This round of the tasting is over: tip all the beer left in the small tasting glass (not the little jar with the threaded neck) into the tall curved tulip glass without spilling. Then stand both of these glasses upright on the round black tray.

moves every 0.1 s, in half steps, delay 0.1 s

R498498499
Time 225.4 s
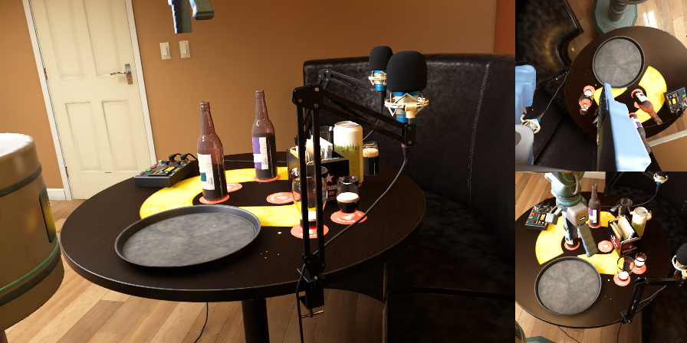C517 R465495482499600500449500586090e389390442

R498502499
R498512499e504514502
R496526498e502530501
R496538498e502542501
R498548499e505544503
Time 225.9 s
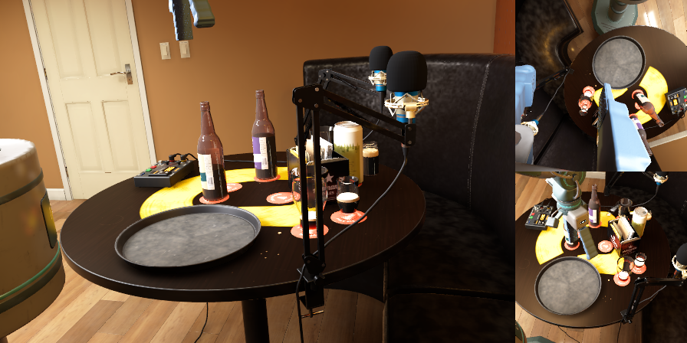C517 R465501482499600500450500586090e389396442

R498548499e505544503
R498546499e505544503
R498540499e502544501
R498540499e502544501
R498538499e502544501
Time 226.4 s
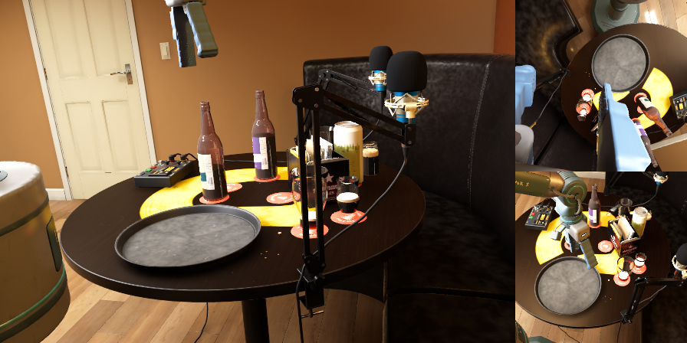C517 R465513482499600500450500586090e389407442

R498542499e502544501
R498540499e502544501
R496542498e502544501
R498540499e502544501
R498540499e502544501
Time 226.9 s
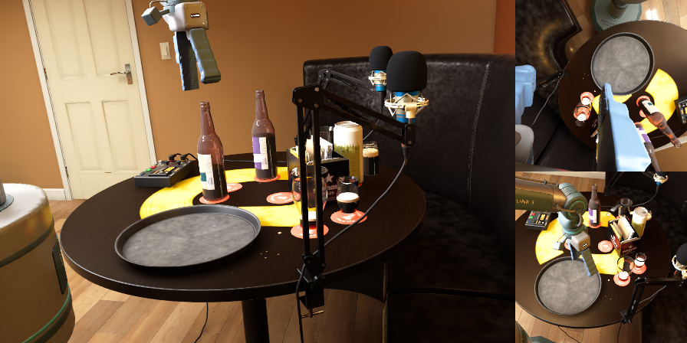C517 R465525482499600500450500586090e389419442

R498534499e500544500
R498522499e498538499
R498508499
hold
hold
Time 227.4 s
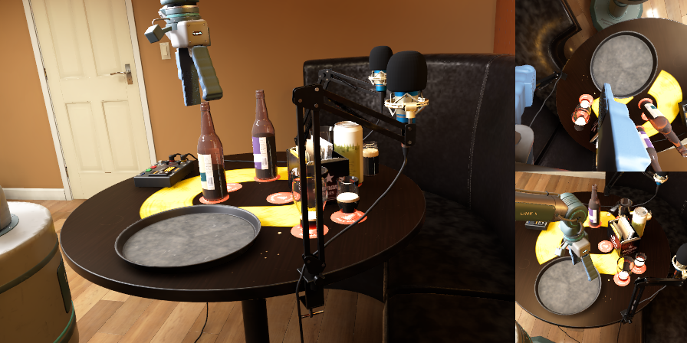C517 R465530482499600500450500586090e388426442

hold
hold
R511504510500500500490
R527512522500498500500
R547524541501494498500
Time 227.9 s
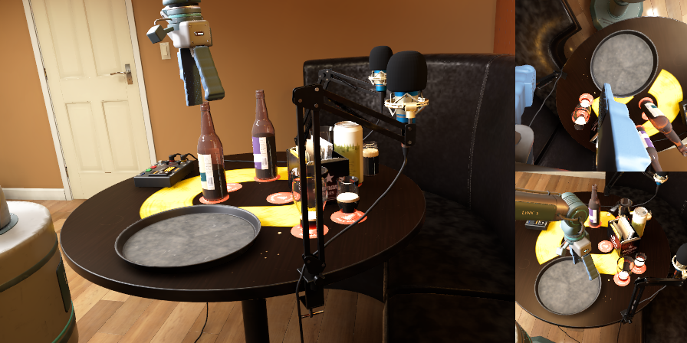C517 R467531484499600500449500586081e392426444

R562534555501490498500
R572540567501484498500
R579544570502480496500
R582548569503476495500
R582548569503476495500
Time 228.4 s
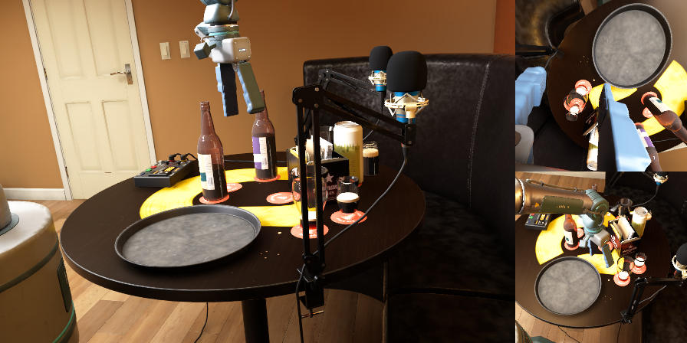C517 R487542501501600500437500577080e412437457

R583550568504476496500
R584552564504476496500
R586554560504476496500
R586554560504476496500
R589556555504472496500
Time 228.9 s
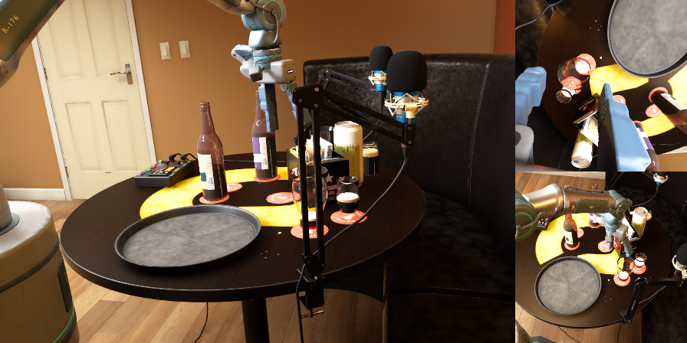C517 R509557518502600503422500562080e432456470

R590560549507470495500
R590564538507466495500
R589566528507464495500
R579568508506472496500
R563566491504482496500
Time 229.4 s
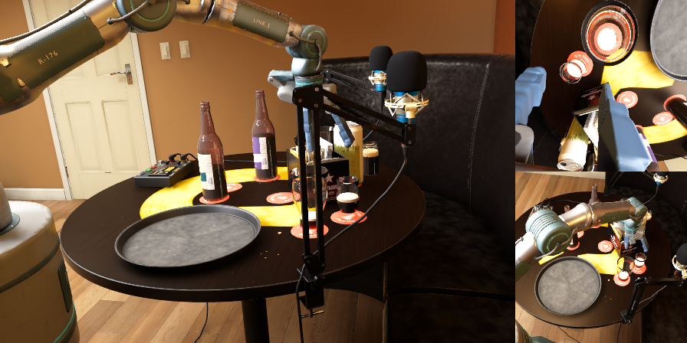C517 R532574528502600508407499537080e450486477

R537552483
R516534486
R504516493501500498500
hold
hold
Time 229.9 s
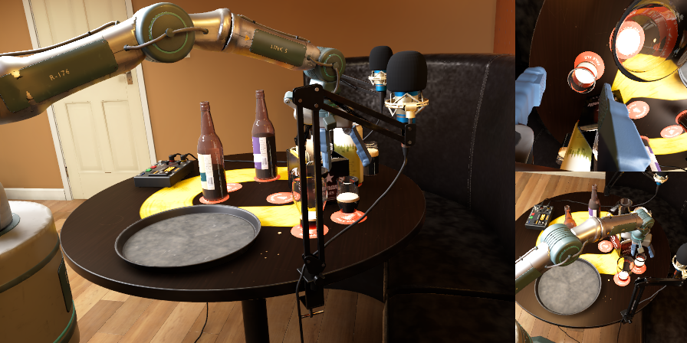C517 R538583525503599510406500534080e454494476

hold
hold
R496496498
R495494497
R493494496
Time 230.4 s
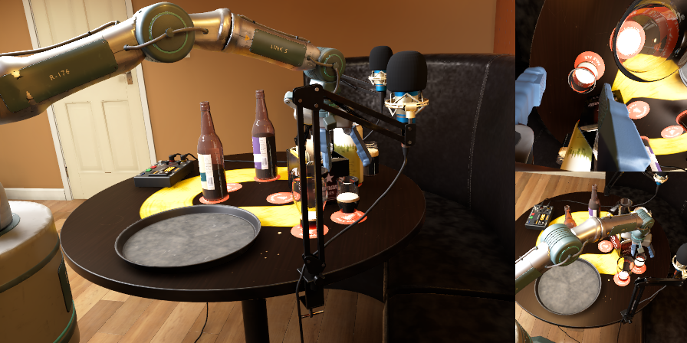C517 R537583525504599510406500534080e453493476

hold
hold
R498498499
R498500499
R499514502
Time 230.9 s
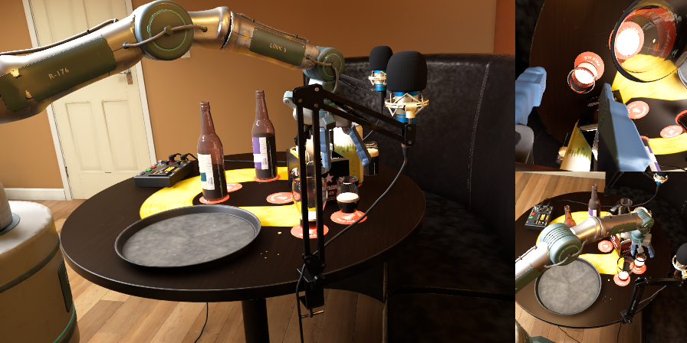C517 R537583525504599510406500534080e453493476

R500532504
R501556507
R503572508
R505574507
R506564505
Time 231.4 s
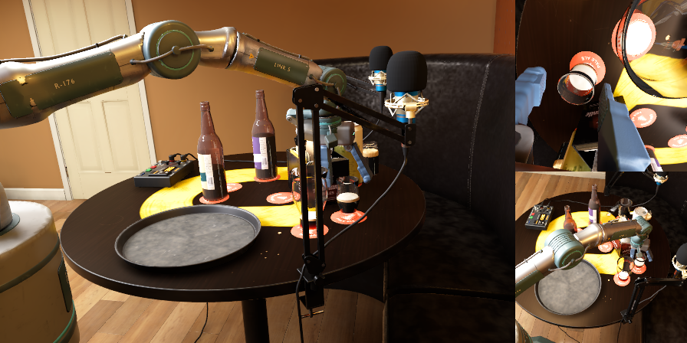C517 R539598527503600509406500534080e456505478

R508548502
R507532499
R506520496
R504514497
R501510498
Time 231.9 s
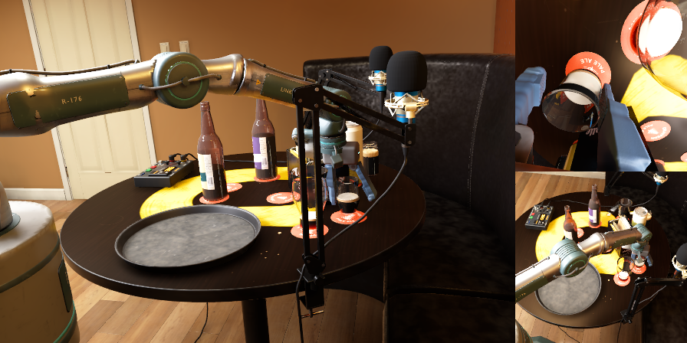C517 R541607527504599510406500534080e457517478

R499506497
hold
hold
R495498497500500500460
R495498497500500500460
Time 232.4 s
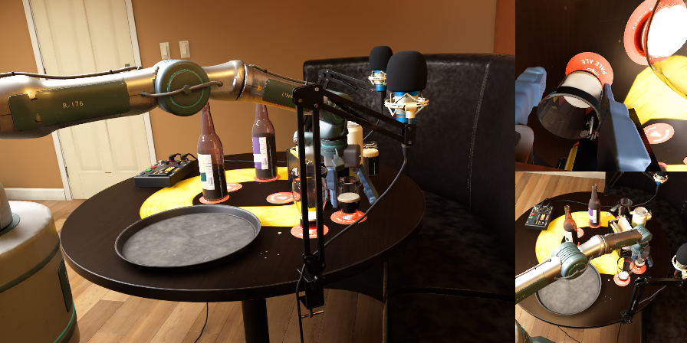C517 R542608527503599509406500534080e458519478

R496498498500500500460
R496496498501500498468
hold
hold
hold
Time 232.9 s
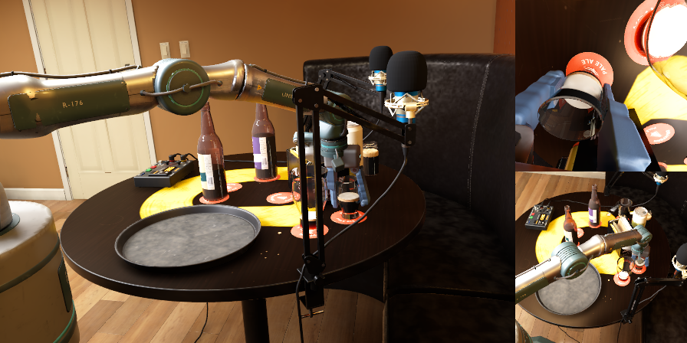C517 R542608527504599510406500534058e458519478

hold
hold
hold
R493496496
hold
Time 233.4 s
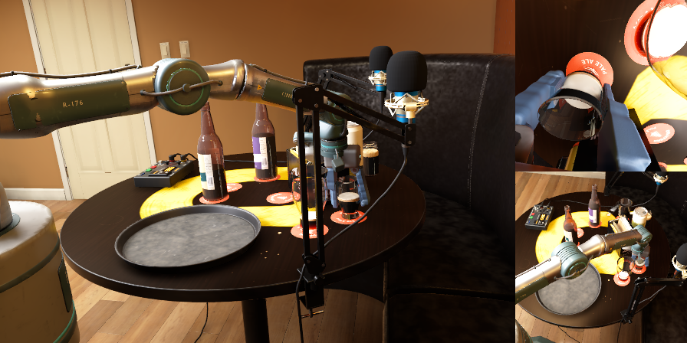C517 R542608527504599510406500534058e458518478

hold
hold
R497480496502500501500
R500460491
R503432477500498500500
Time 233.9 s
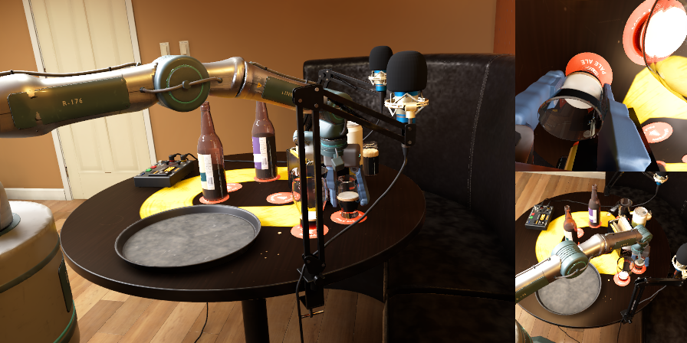C517 R542605527503599511406499534058e458515477

R505414462
R507404445500496500500
R505406431500492500500
R501412420500480500500
R492420416497466501500
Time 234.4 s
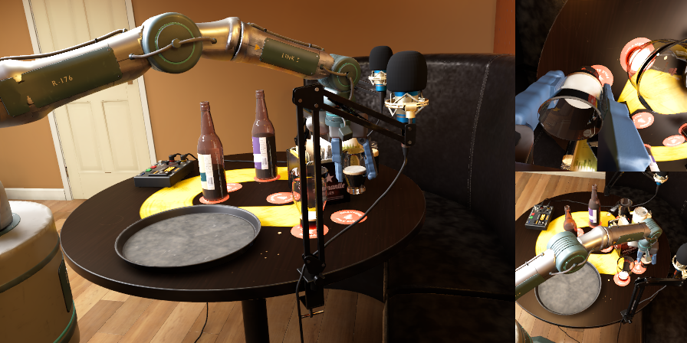C517 R544583512503599511404500527058e457494469

R476438419497458501500
R460454427497456501500
R449474441489458499500
R443490454480460499500
R439504470472464497500
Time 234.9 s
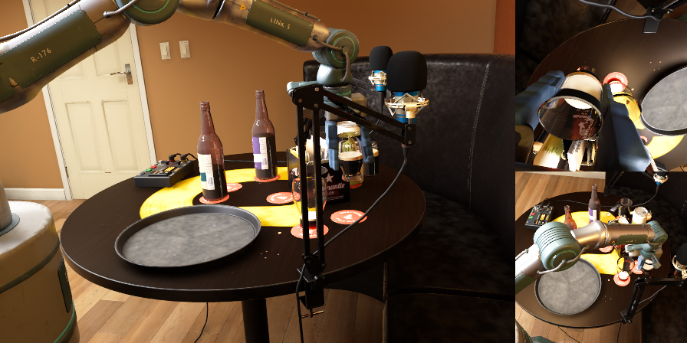C517 R534573494500600505401500489058e451474461

R440510477467468495500
R443514481463478493500
R450514484466488492500
R464512487475496492500
R478504489483498494500
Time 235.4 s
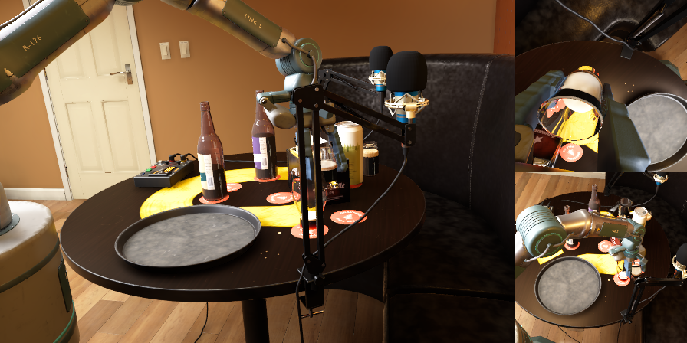C517 R522577489506597478404500472058e443467467

R490500493
hold
R498498499
hold
hold
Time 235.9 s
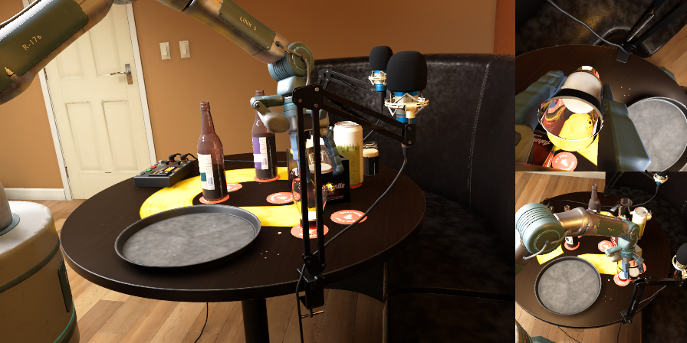C517 R521578488507596474404500472058e442466468

hold
hold
R499496502
hold
hold
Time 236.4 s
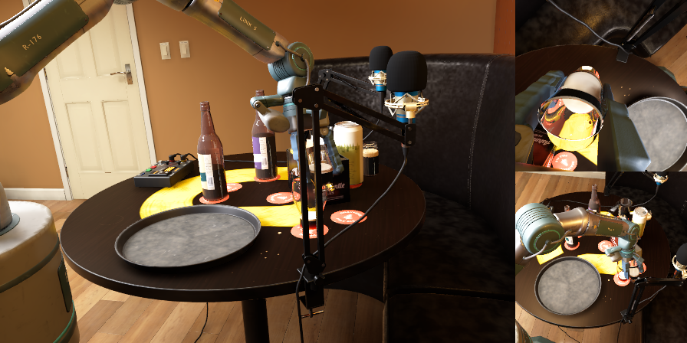C517 R521578488507596474404500472058e442467468

hold
R500494500489498495500
R503492499478496491500
R503488499466492488500
R505484498458488486500
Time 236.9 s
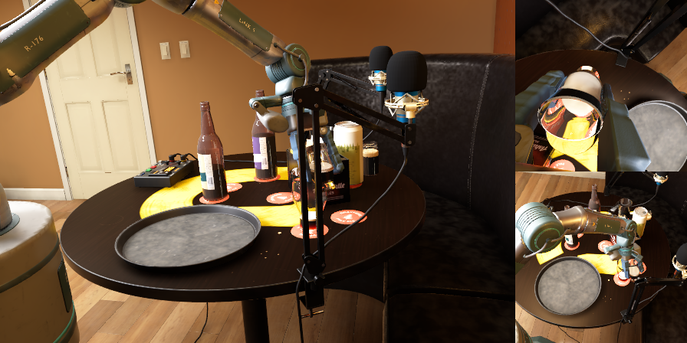C517 R521577488513591462405500469058e442469473

R507482499452484481500
R510484498448484479500
R511488496449484477500
R513490495449484477500
R513490495450482475500
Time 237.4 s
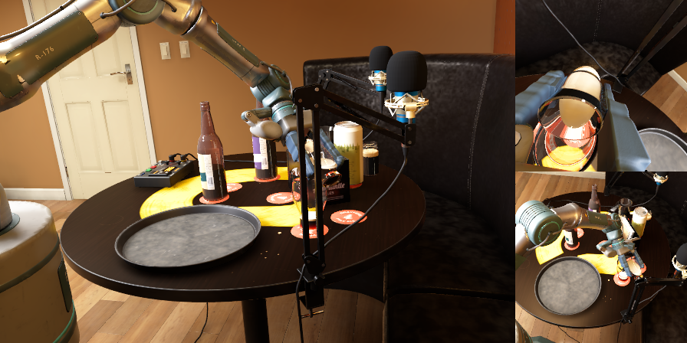C517 R525574487535563430410500456058e440478486

R511488496451482473500
R511482496452482472500
R512476499452484470500
R511466501455484469500
R506458505459486471500
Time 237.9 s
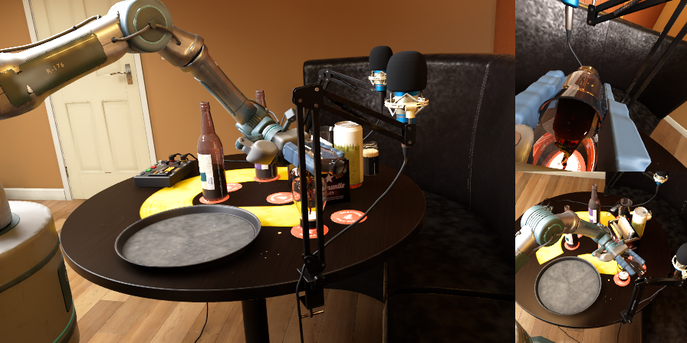C517 R528569487557517419418500442058e440491494

R501454507464486473500
R501458507469488476500
R499468506478492482500
R497478505486496488500
R496486503493498492500
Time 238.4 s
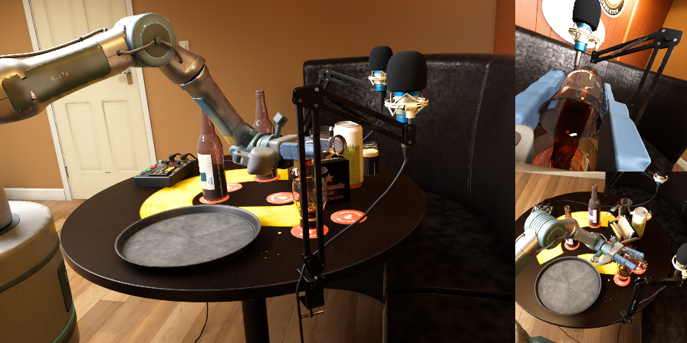C517 R529561490564487425424500435058e440497497

R498494499
R499498497500500500500
hold
hold
hold
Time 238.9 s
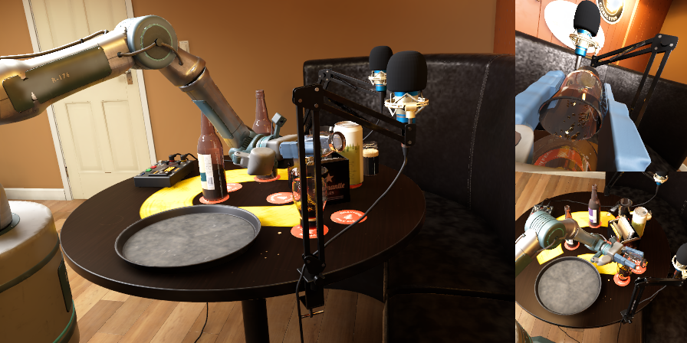C517 R529560490564485425424500435058e440498497

R499498497
R501498494
hold
hold
hold
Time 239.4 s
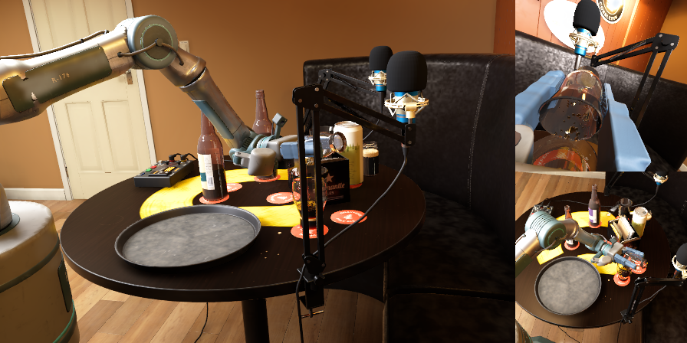C517 R529560490564485425424500435058e440498497

hold
hold
hold
hold
R495492497506500505500
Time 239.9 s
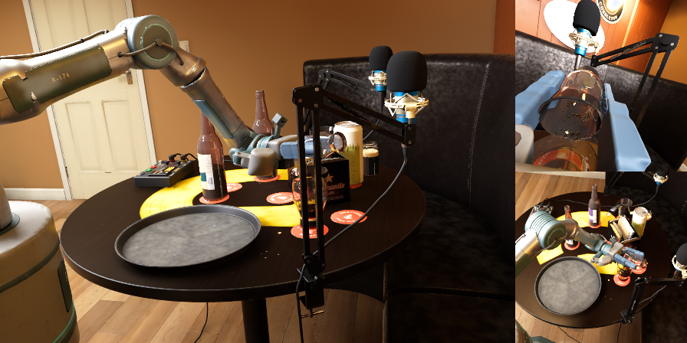C517 R529560490564485425424500435058e440498497

R493488496513500511500
R490486497520500514500
R488492496524500519500
R487496496525498521500
R482498496526498524500
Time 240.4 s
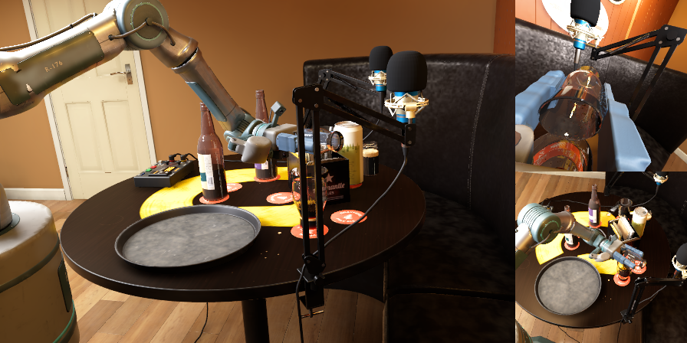C517 R527559489566507425425500434058e436484494

R474502494530498526500
R467506495533498528500
R459510493536496531500
R452514494537496534500
R442518491539496535500
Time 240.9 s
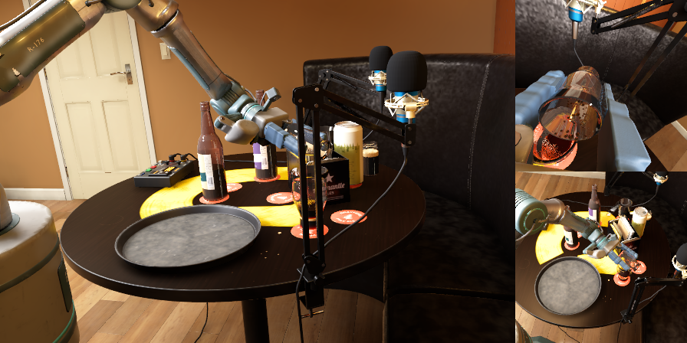C517 R517562488561545434427500432058e428464486

R436524490539498535500
R428528491538498537500
R424532491536496536500
R419536493536496536500
R415540491536496536500
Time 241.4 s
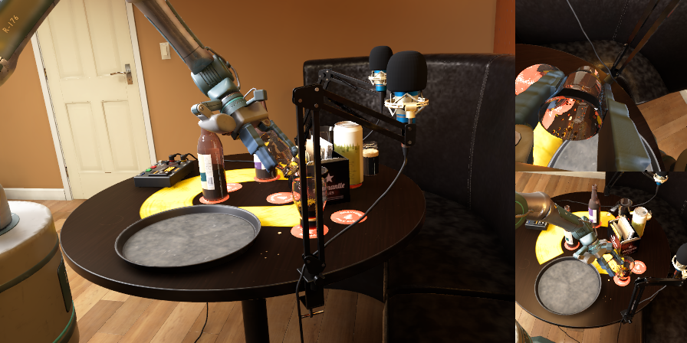C517 R499570487543579457430500429058e420448474

R411544491537496538500
R408548492537496538500
R411546494533496537500
R418544495529498532500
R427540495525498530500
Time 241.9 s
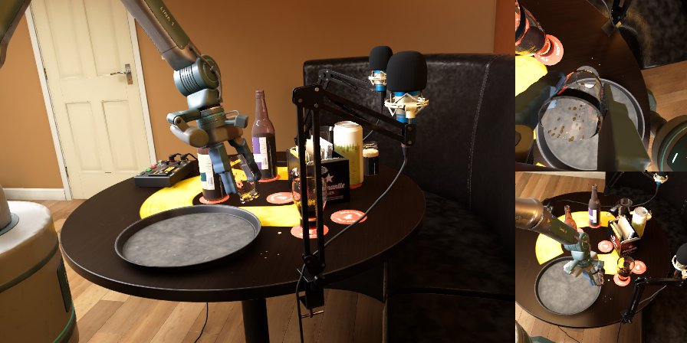C517 R476582485516598485432500427058e418442464

R434536494524498528500
R440532495523498525500
R438534494520498523500
R427546495515500519500
R415556491513500515500
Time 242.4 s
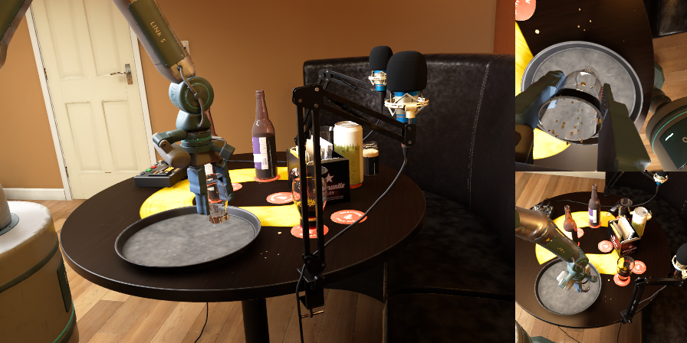C517 R459592485496600504433500426058e422444460

R417560492
R429554494
R451542496
R473526496
R490512497
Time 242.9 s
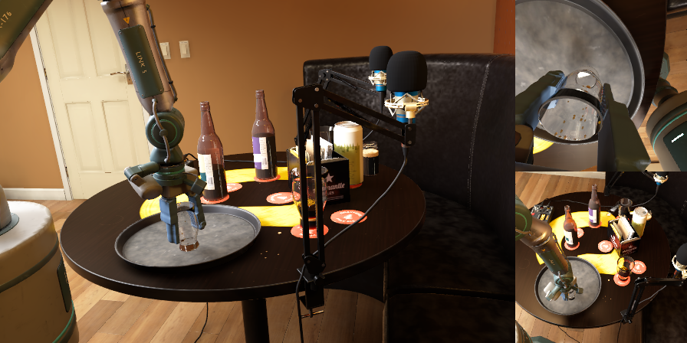C517 R444605483493599507433500426058e427449466

hold
hold
R498496499
hold
hold
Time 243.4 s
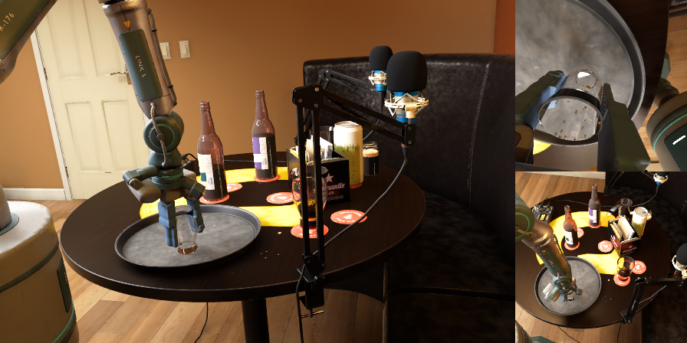C517 R444606483492599507433500426058e427450466

hold
R497498501
hold
hold
hold
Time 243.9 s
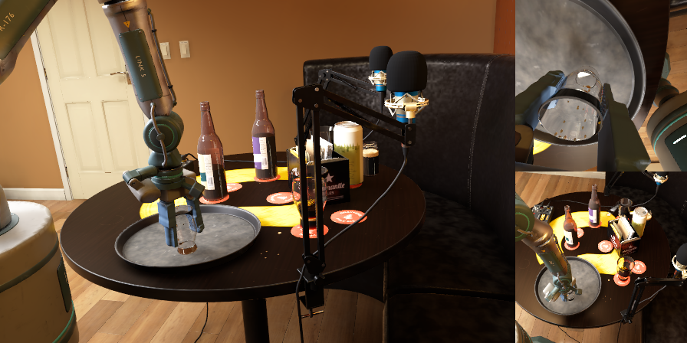C517 R444606483492599507433500426058e427450466

hold
hold
hold
hold
hold
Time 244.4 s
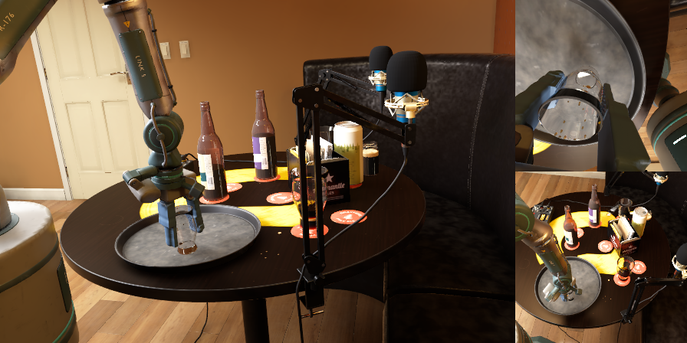C517 R444606483492599507433500426058e427450466

hold
hold
hold
hold
hold
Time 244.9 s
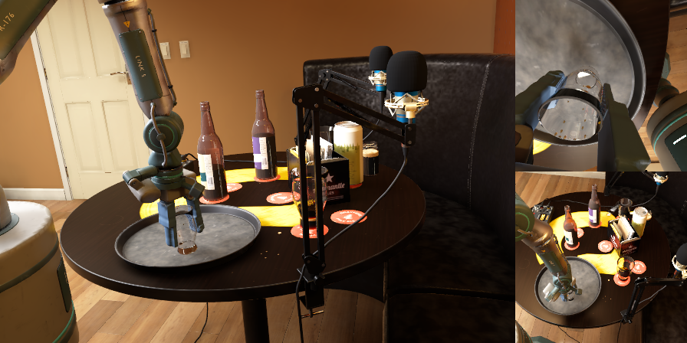C517 R444606483492599507433500426058e427450466

hold
hold
hold
hold
hold
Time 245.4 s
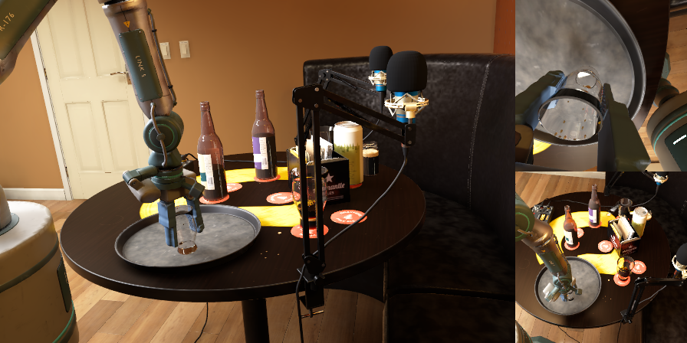C517 R444606483492599507433500426058e427450466

hold
hold
hold
hold
hold
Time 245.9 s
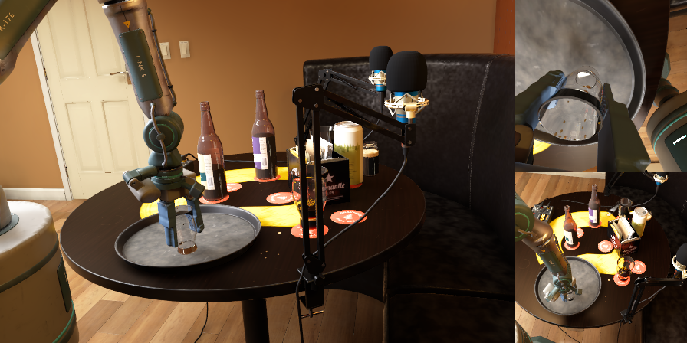C517 R444606483492599507433500426058e427450466

hold
hold
hold
hold
hold
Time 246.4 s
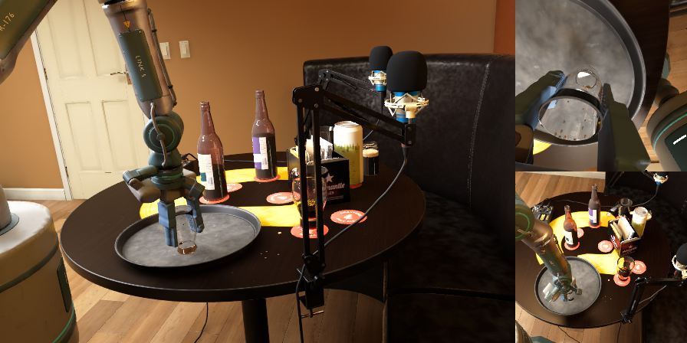C517 R444606483492599507433500426058e427450466

hold
hold
hold
hold
hold
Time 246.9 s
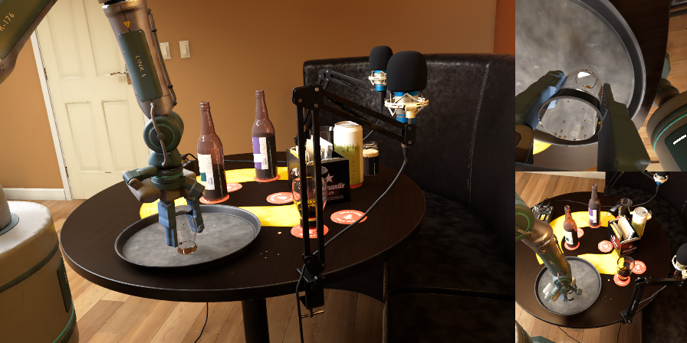C517 R444606483492599507433500426058e427450466

hold
hold
hold
hold
hold
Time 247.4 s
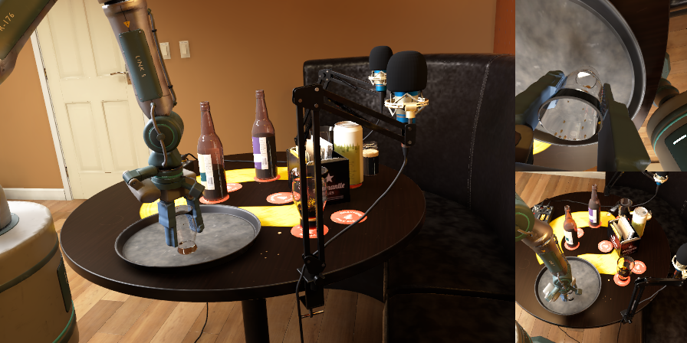C517 R444606483492599507433500426058e427450466

hold
hold
hold
hold
hold
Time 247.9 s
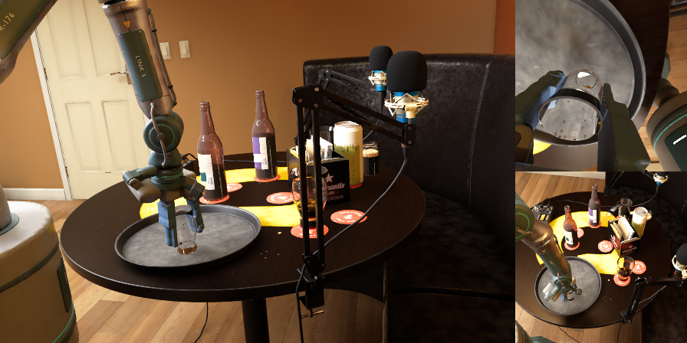C517 R444606483492599507433500426058e427450466

hold
hold
hold
hold
hold
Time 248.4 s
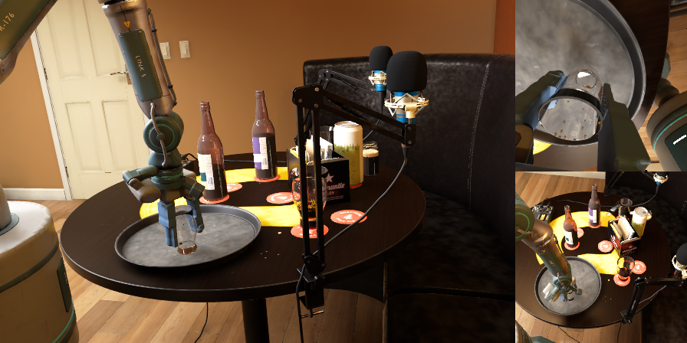C517 R444606483492599507433500426058e427450466

hold
hold
hold
hold
hold
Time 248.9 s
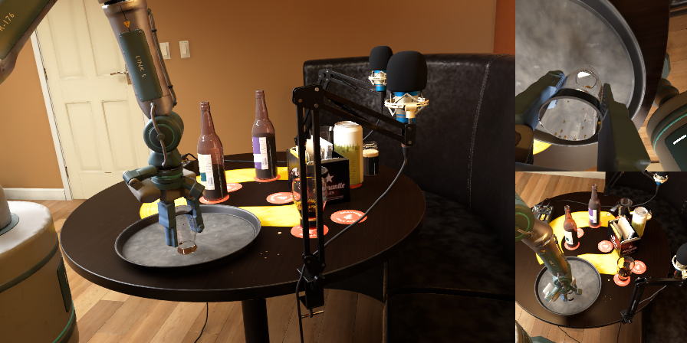C517 R444606483492599507433500426058e427450466

hold
hold
hold
hold
R498500499
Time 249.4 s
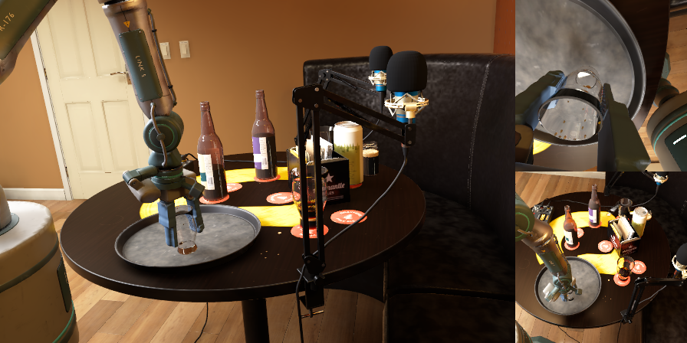C517 R444606483492599507433500426058e427450466

R498504499
R498506499
R498504499
R500502500
R498502499
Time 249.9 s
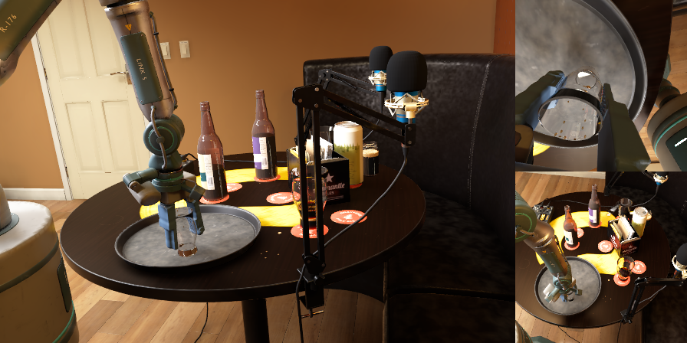C517 R444607483492599507433500426058e428451467

R498504499
R498498499
hold
hold
hold
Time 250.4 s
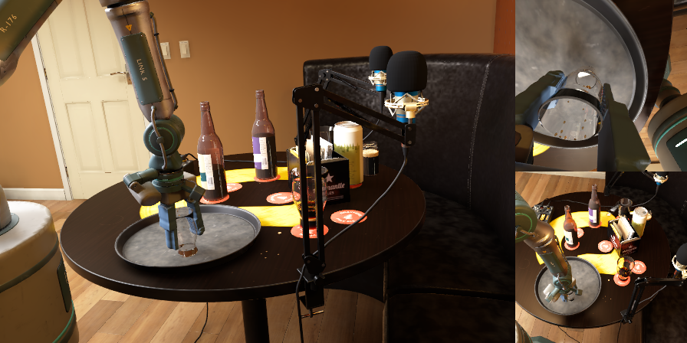C517 R444607483492599507433500426058e428451467

hold
hold
R498498499500500500522
hold
hold
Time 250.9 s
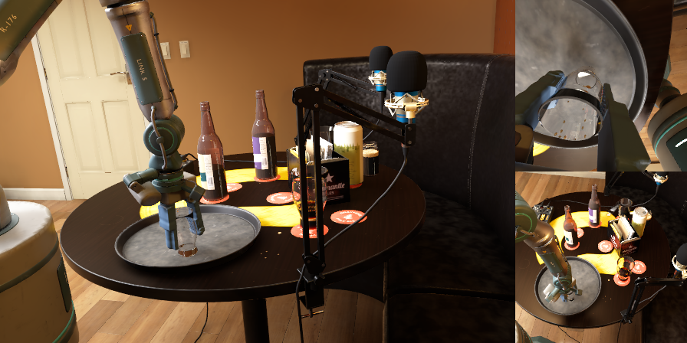C517 R444607483492599507433500426070e428451467

hold
hold
R498486495
R495468491
R497440487
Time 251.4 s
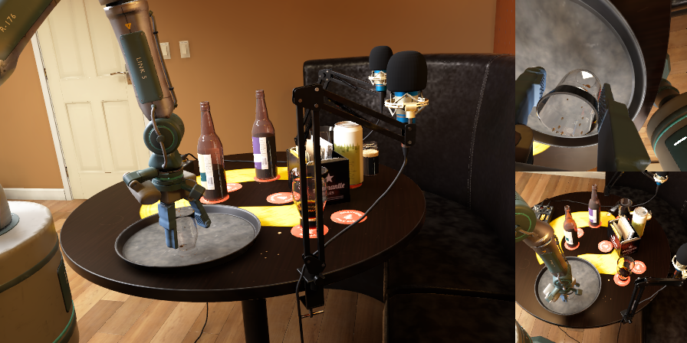C517 R444605483492599507433500426080e426449465

R501418489500500500510
R517410497
R536420509496500498500
R562444524493498492500
R582468536487498485500
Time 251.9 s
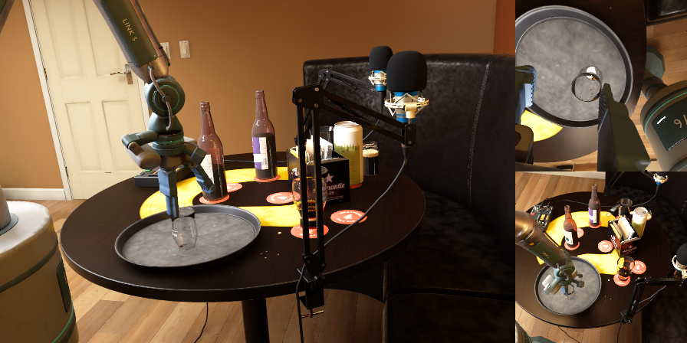C517 R451585484495600505434500425090e414438457

R589486542481498480500
R586492543480496477500
R582498541479496474500
R582502541478496471500
R582506543477496471500
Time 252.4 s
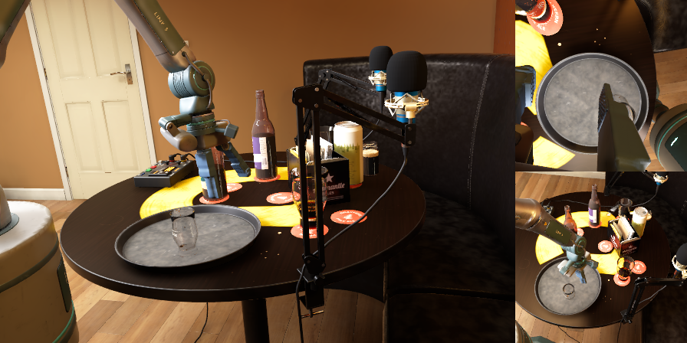C517 R474584494515598487436500423090e418445469

R581510544476496468500
R574516544473496464500
R569520541471496463500
R558524536470496461500
R548524530471494459500
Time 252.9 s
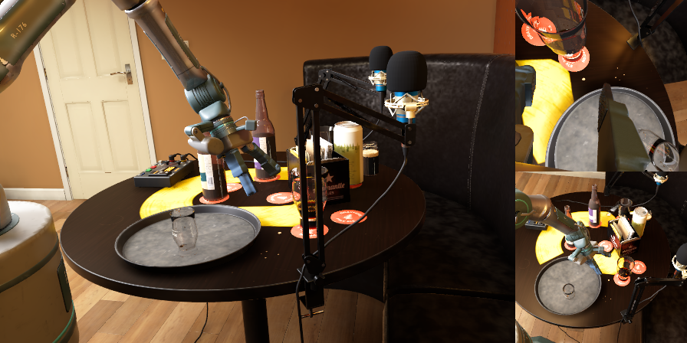C517 R493588505543583465438499422090e423460486

R537526525471494459500
R529524519470496461500
R521528512471496463500
R516528508475496465500
R513526502482496473500
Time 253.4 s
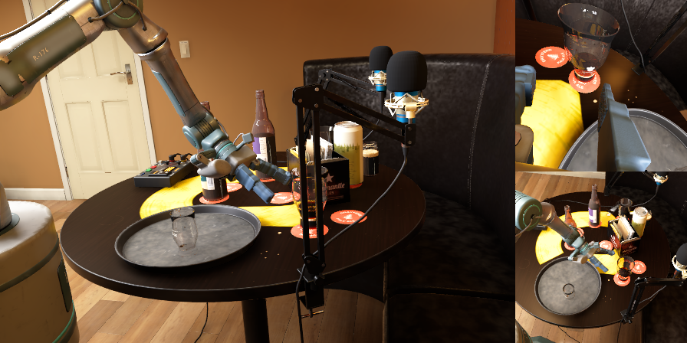C517 R501596511568553449440500420090e425481503

R512522495490498484500
R508514493
R504506493
R499498497500498500500
R499498497
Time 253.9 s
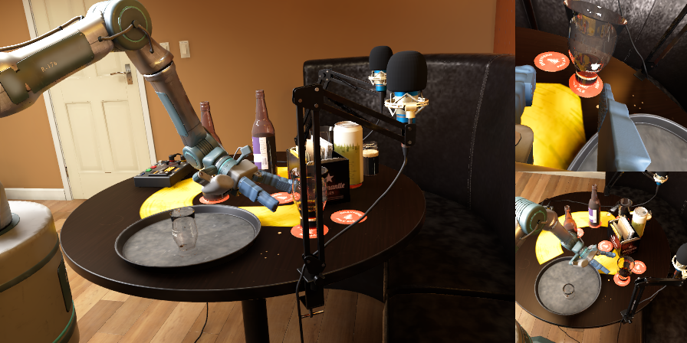C517 R503599510572546448441500419090e426488506

hold
hold
hold
hold
R500496496
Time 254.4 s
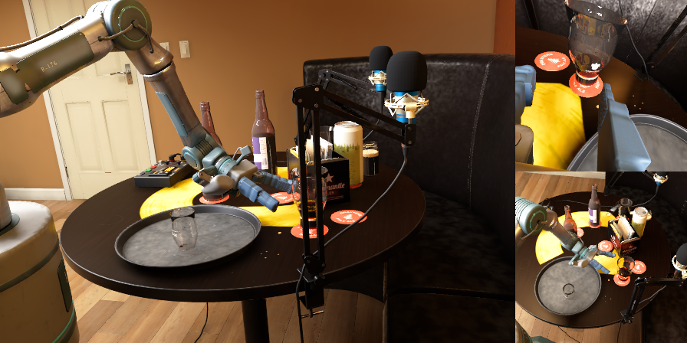C517 R503599510572546448442500419090e426488506

hold
hold
hold
R511504487
R526512475
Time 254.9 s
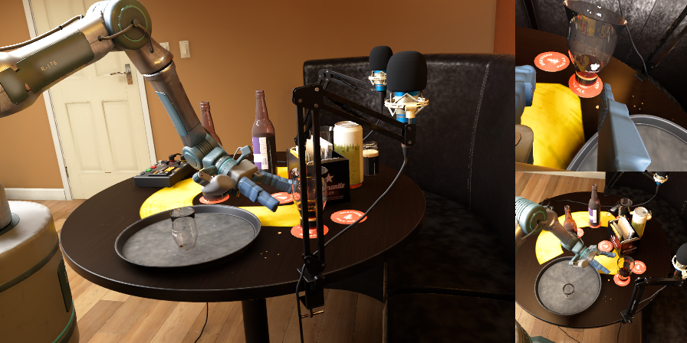C517 R504599509572546448442500419090e427488505

R545522460500502500500
R554528453
R555528460
R548524470
R537518480
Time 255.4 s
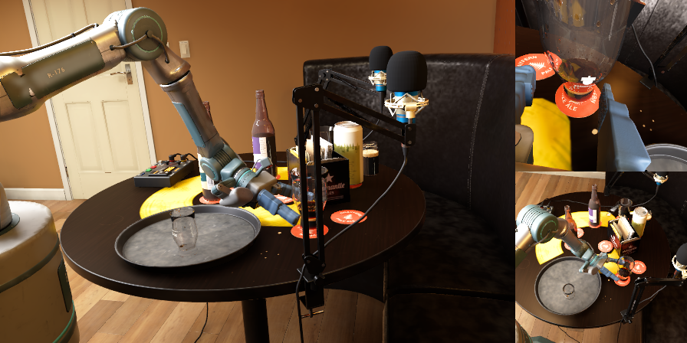C517 R517606500572546447441500419090e436495500

R527514486
R518508491
R512504493
hold
hold
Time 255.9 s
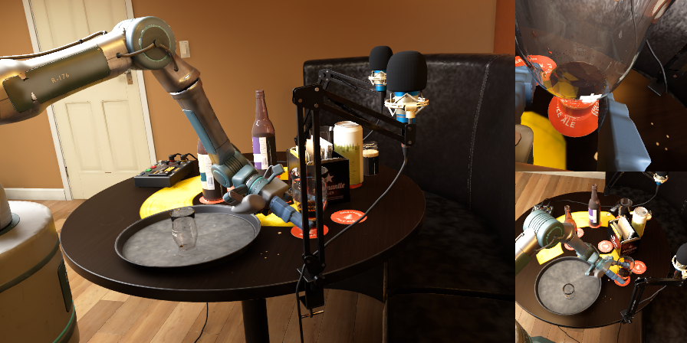C517 R522609498572546447441500419090e439498498

hold
R499498497498500499460
R499498497498500499460
R499498497500500500460
R498496499502500501460
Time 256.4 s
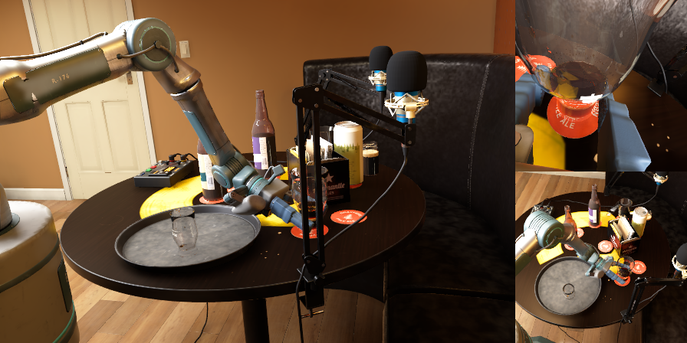C517 R522609498572545447441500419065e439499498

R499496497500500500490
R500494500501500498490
R498496499501500498490
R498496499500500500490
R499496497
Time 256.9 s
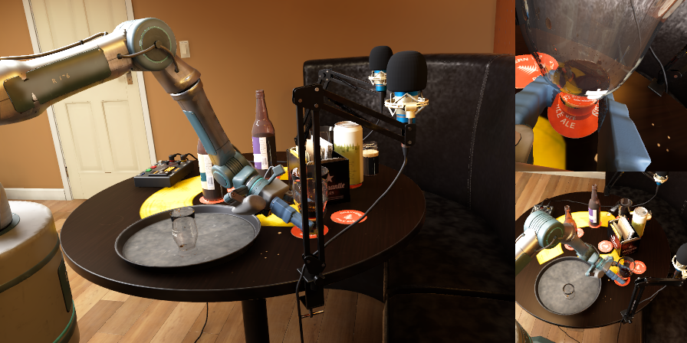C517 R522610498572545447441499419062e439499498

hold
hold
hold
hold
hold
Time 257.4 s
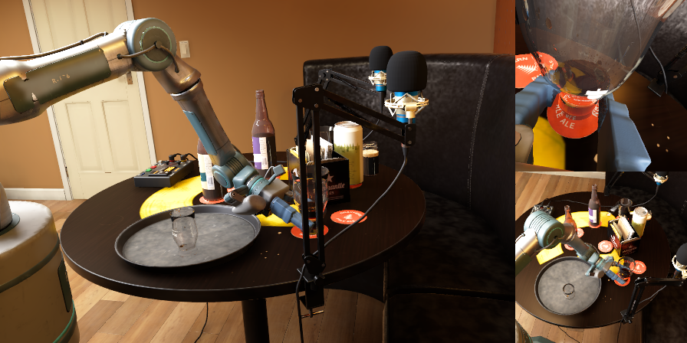C517 R522610498572545447441499419062e439499498

hold
R498494499
hold
hold
R498496499
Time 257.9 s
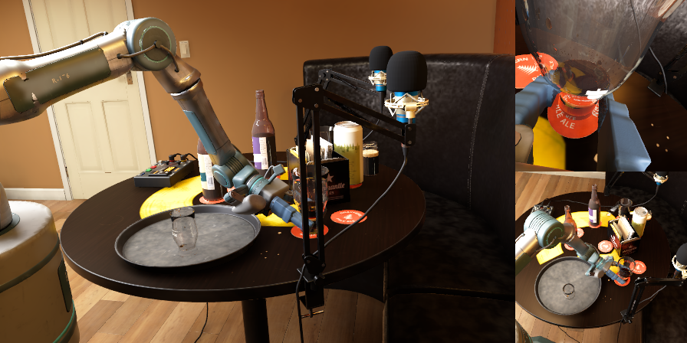C517 R522609498572545447441499419062e439498498

hold
R496492498
R488480501503498499500
R476464504504498497500
R449450508503498499500
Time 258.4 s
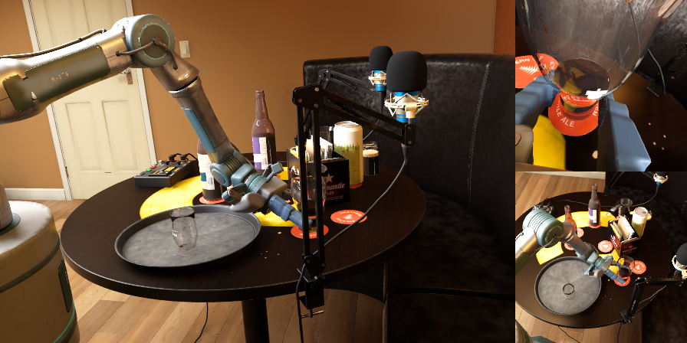C517 R520606499573545448442500419062e437494498

R422444513501496498500
R400448517500494500500
R386460517500494500500
R380476517500494500500
R378492516500494500500
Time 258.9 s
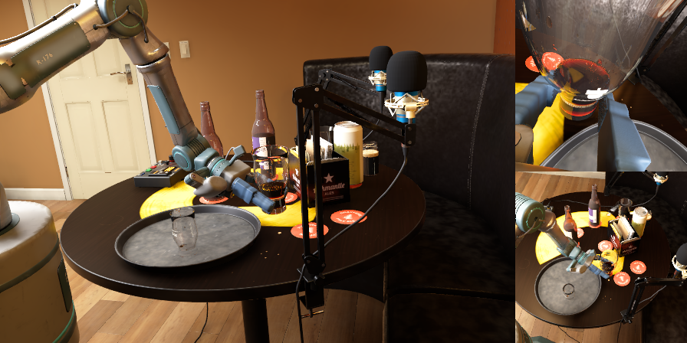C517 R494595503576545453447501415062e422479503

R379510514500494500500
R382524513500496500500
R397536509
R417542506
R445540502501500503500
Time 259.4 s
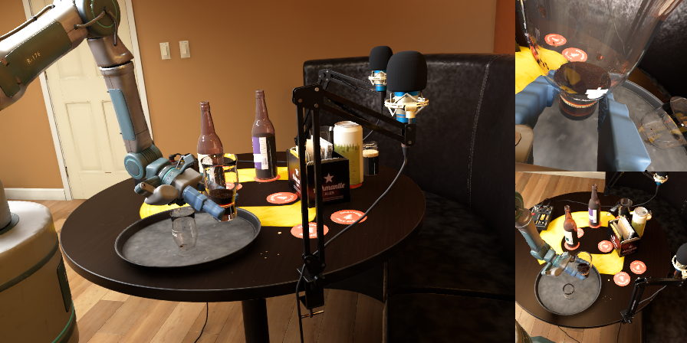C517 R467602506578545456450501413062e407481514

R470534498
R488518496502500501500
hold
hold
hold
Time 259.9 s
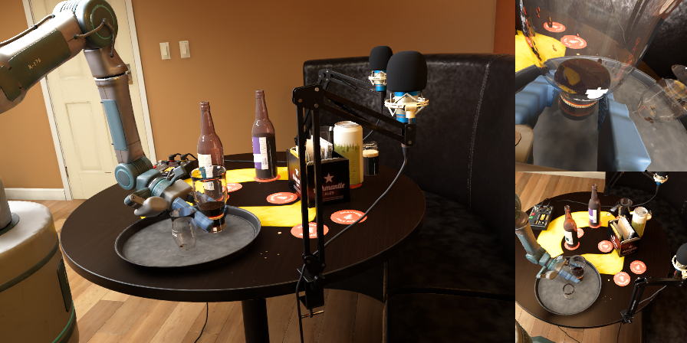C517 R463607506577545456450501413062e405485517

hold
hold
R501498498
hold
hold
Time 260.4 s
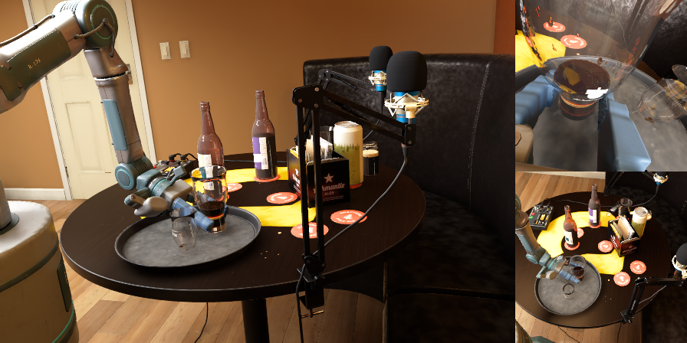C517 R463607506577545456450500413062e405485517

hold
hold
R498500499
R498504499
R498504499
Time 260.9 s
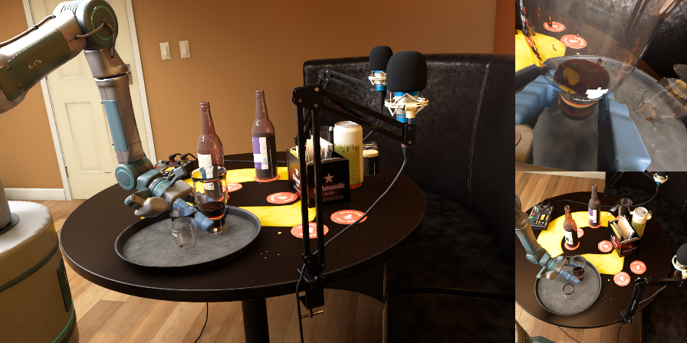C517 R463608507577545456450501413062e405486517

R499502497
R499502497
R499502497
R499496497
hold
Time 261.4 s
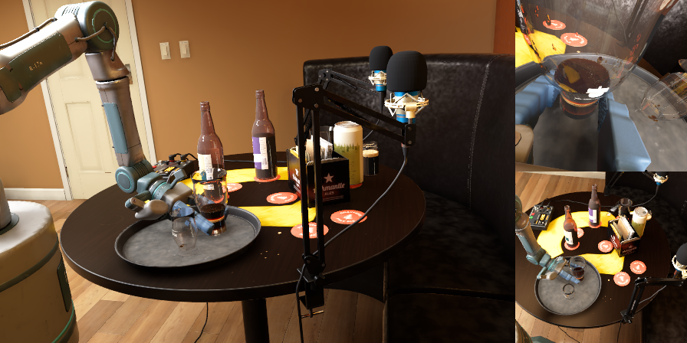C517 R463609507578545456450501413060e405487518

hold
hold
R498496499501500498490
hold
R499498497500500500530
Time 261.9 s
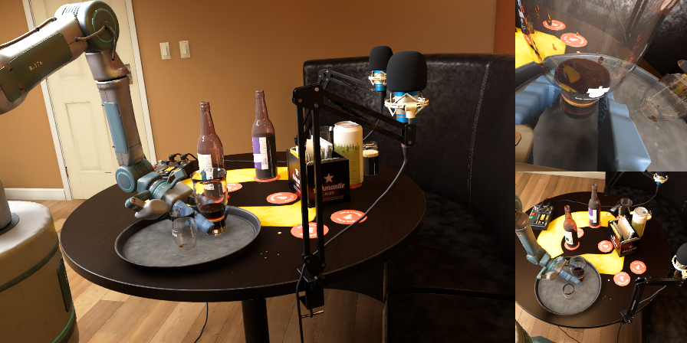C517 R463609507578545456450501413060e405487518

hold
hold
hold
hold
R491492500
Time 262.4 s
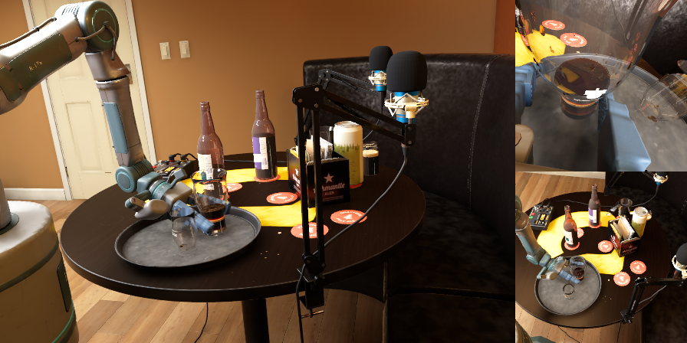C517 R463609507577545456450501413090e405487518

R478486505
R458476513
R443468521
R431458531
R423452538
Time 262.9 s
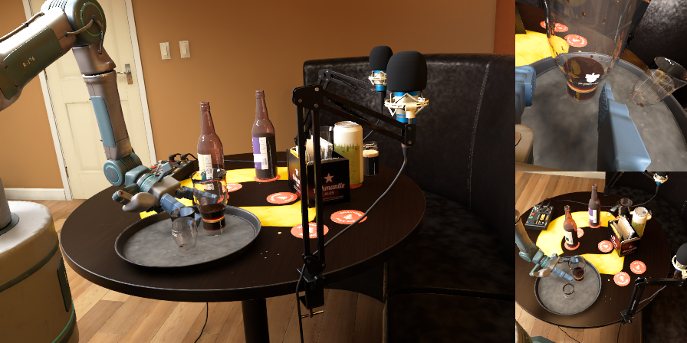C517 R452603511578545456451501413090e395481519

R425442539
R433434536
R453426523
R473426514
R489438504
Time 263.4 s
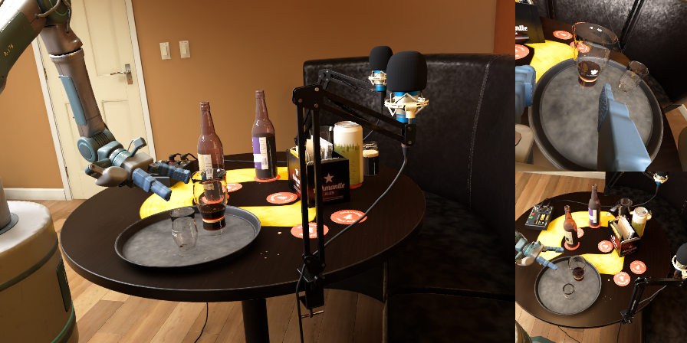C517 R437586520578546456451501413090e381468514

R497456501
R499474497
hold
hold
hold
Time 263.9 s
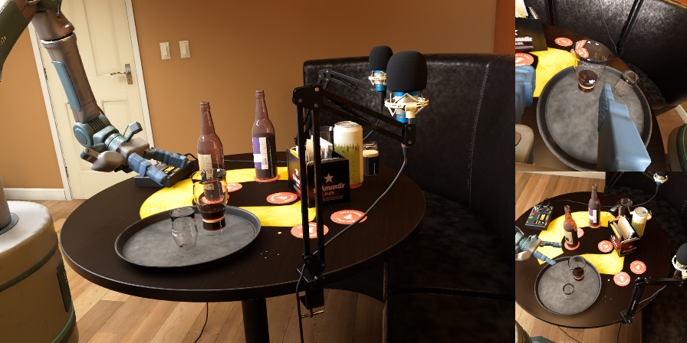C517 R436580520577545456450500413090e380463511

hold
hold
hold
hold
hold
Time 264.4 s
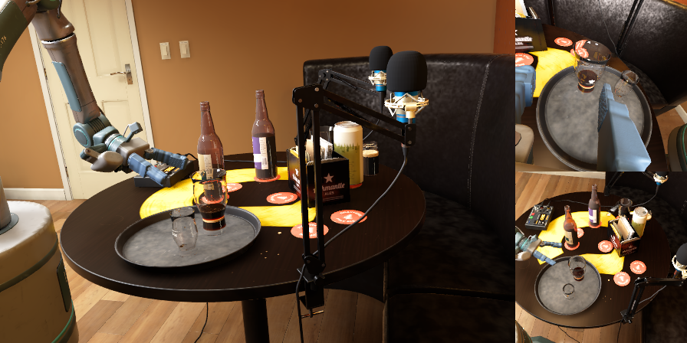C517 R436580520577545456450500413090e380463511

hold
hold
hold
hold
hold
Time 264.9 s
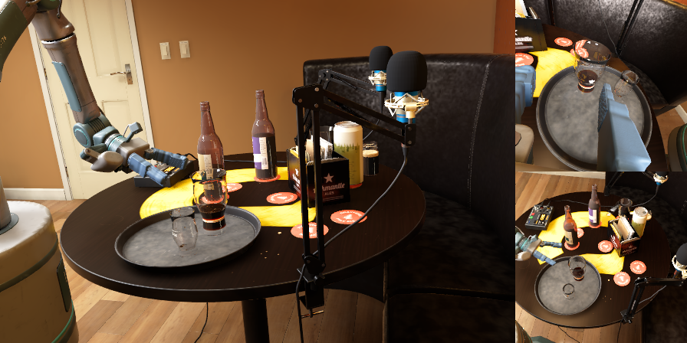C517 R437580520577545456450500413090e380463511

hold
hold
hold
hold
hold
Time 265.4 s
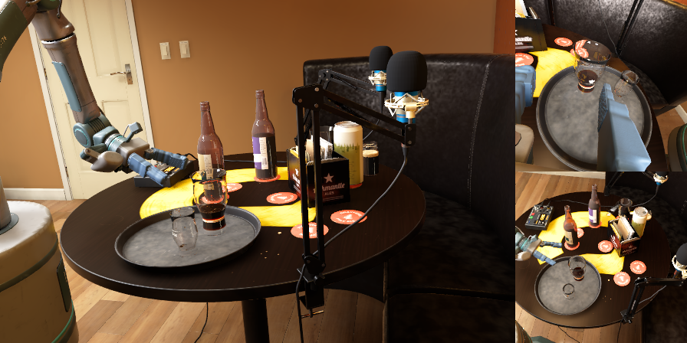C517 R437580520577545456450500413090e380463511

done
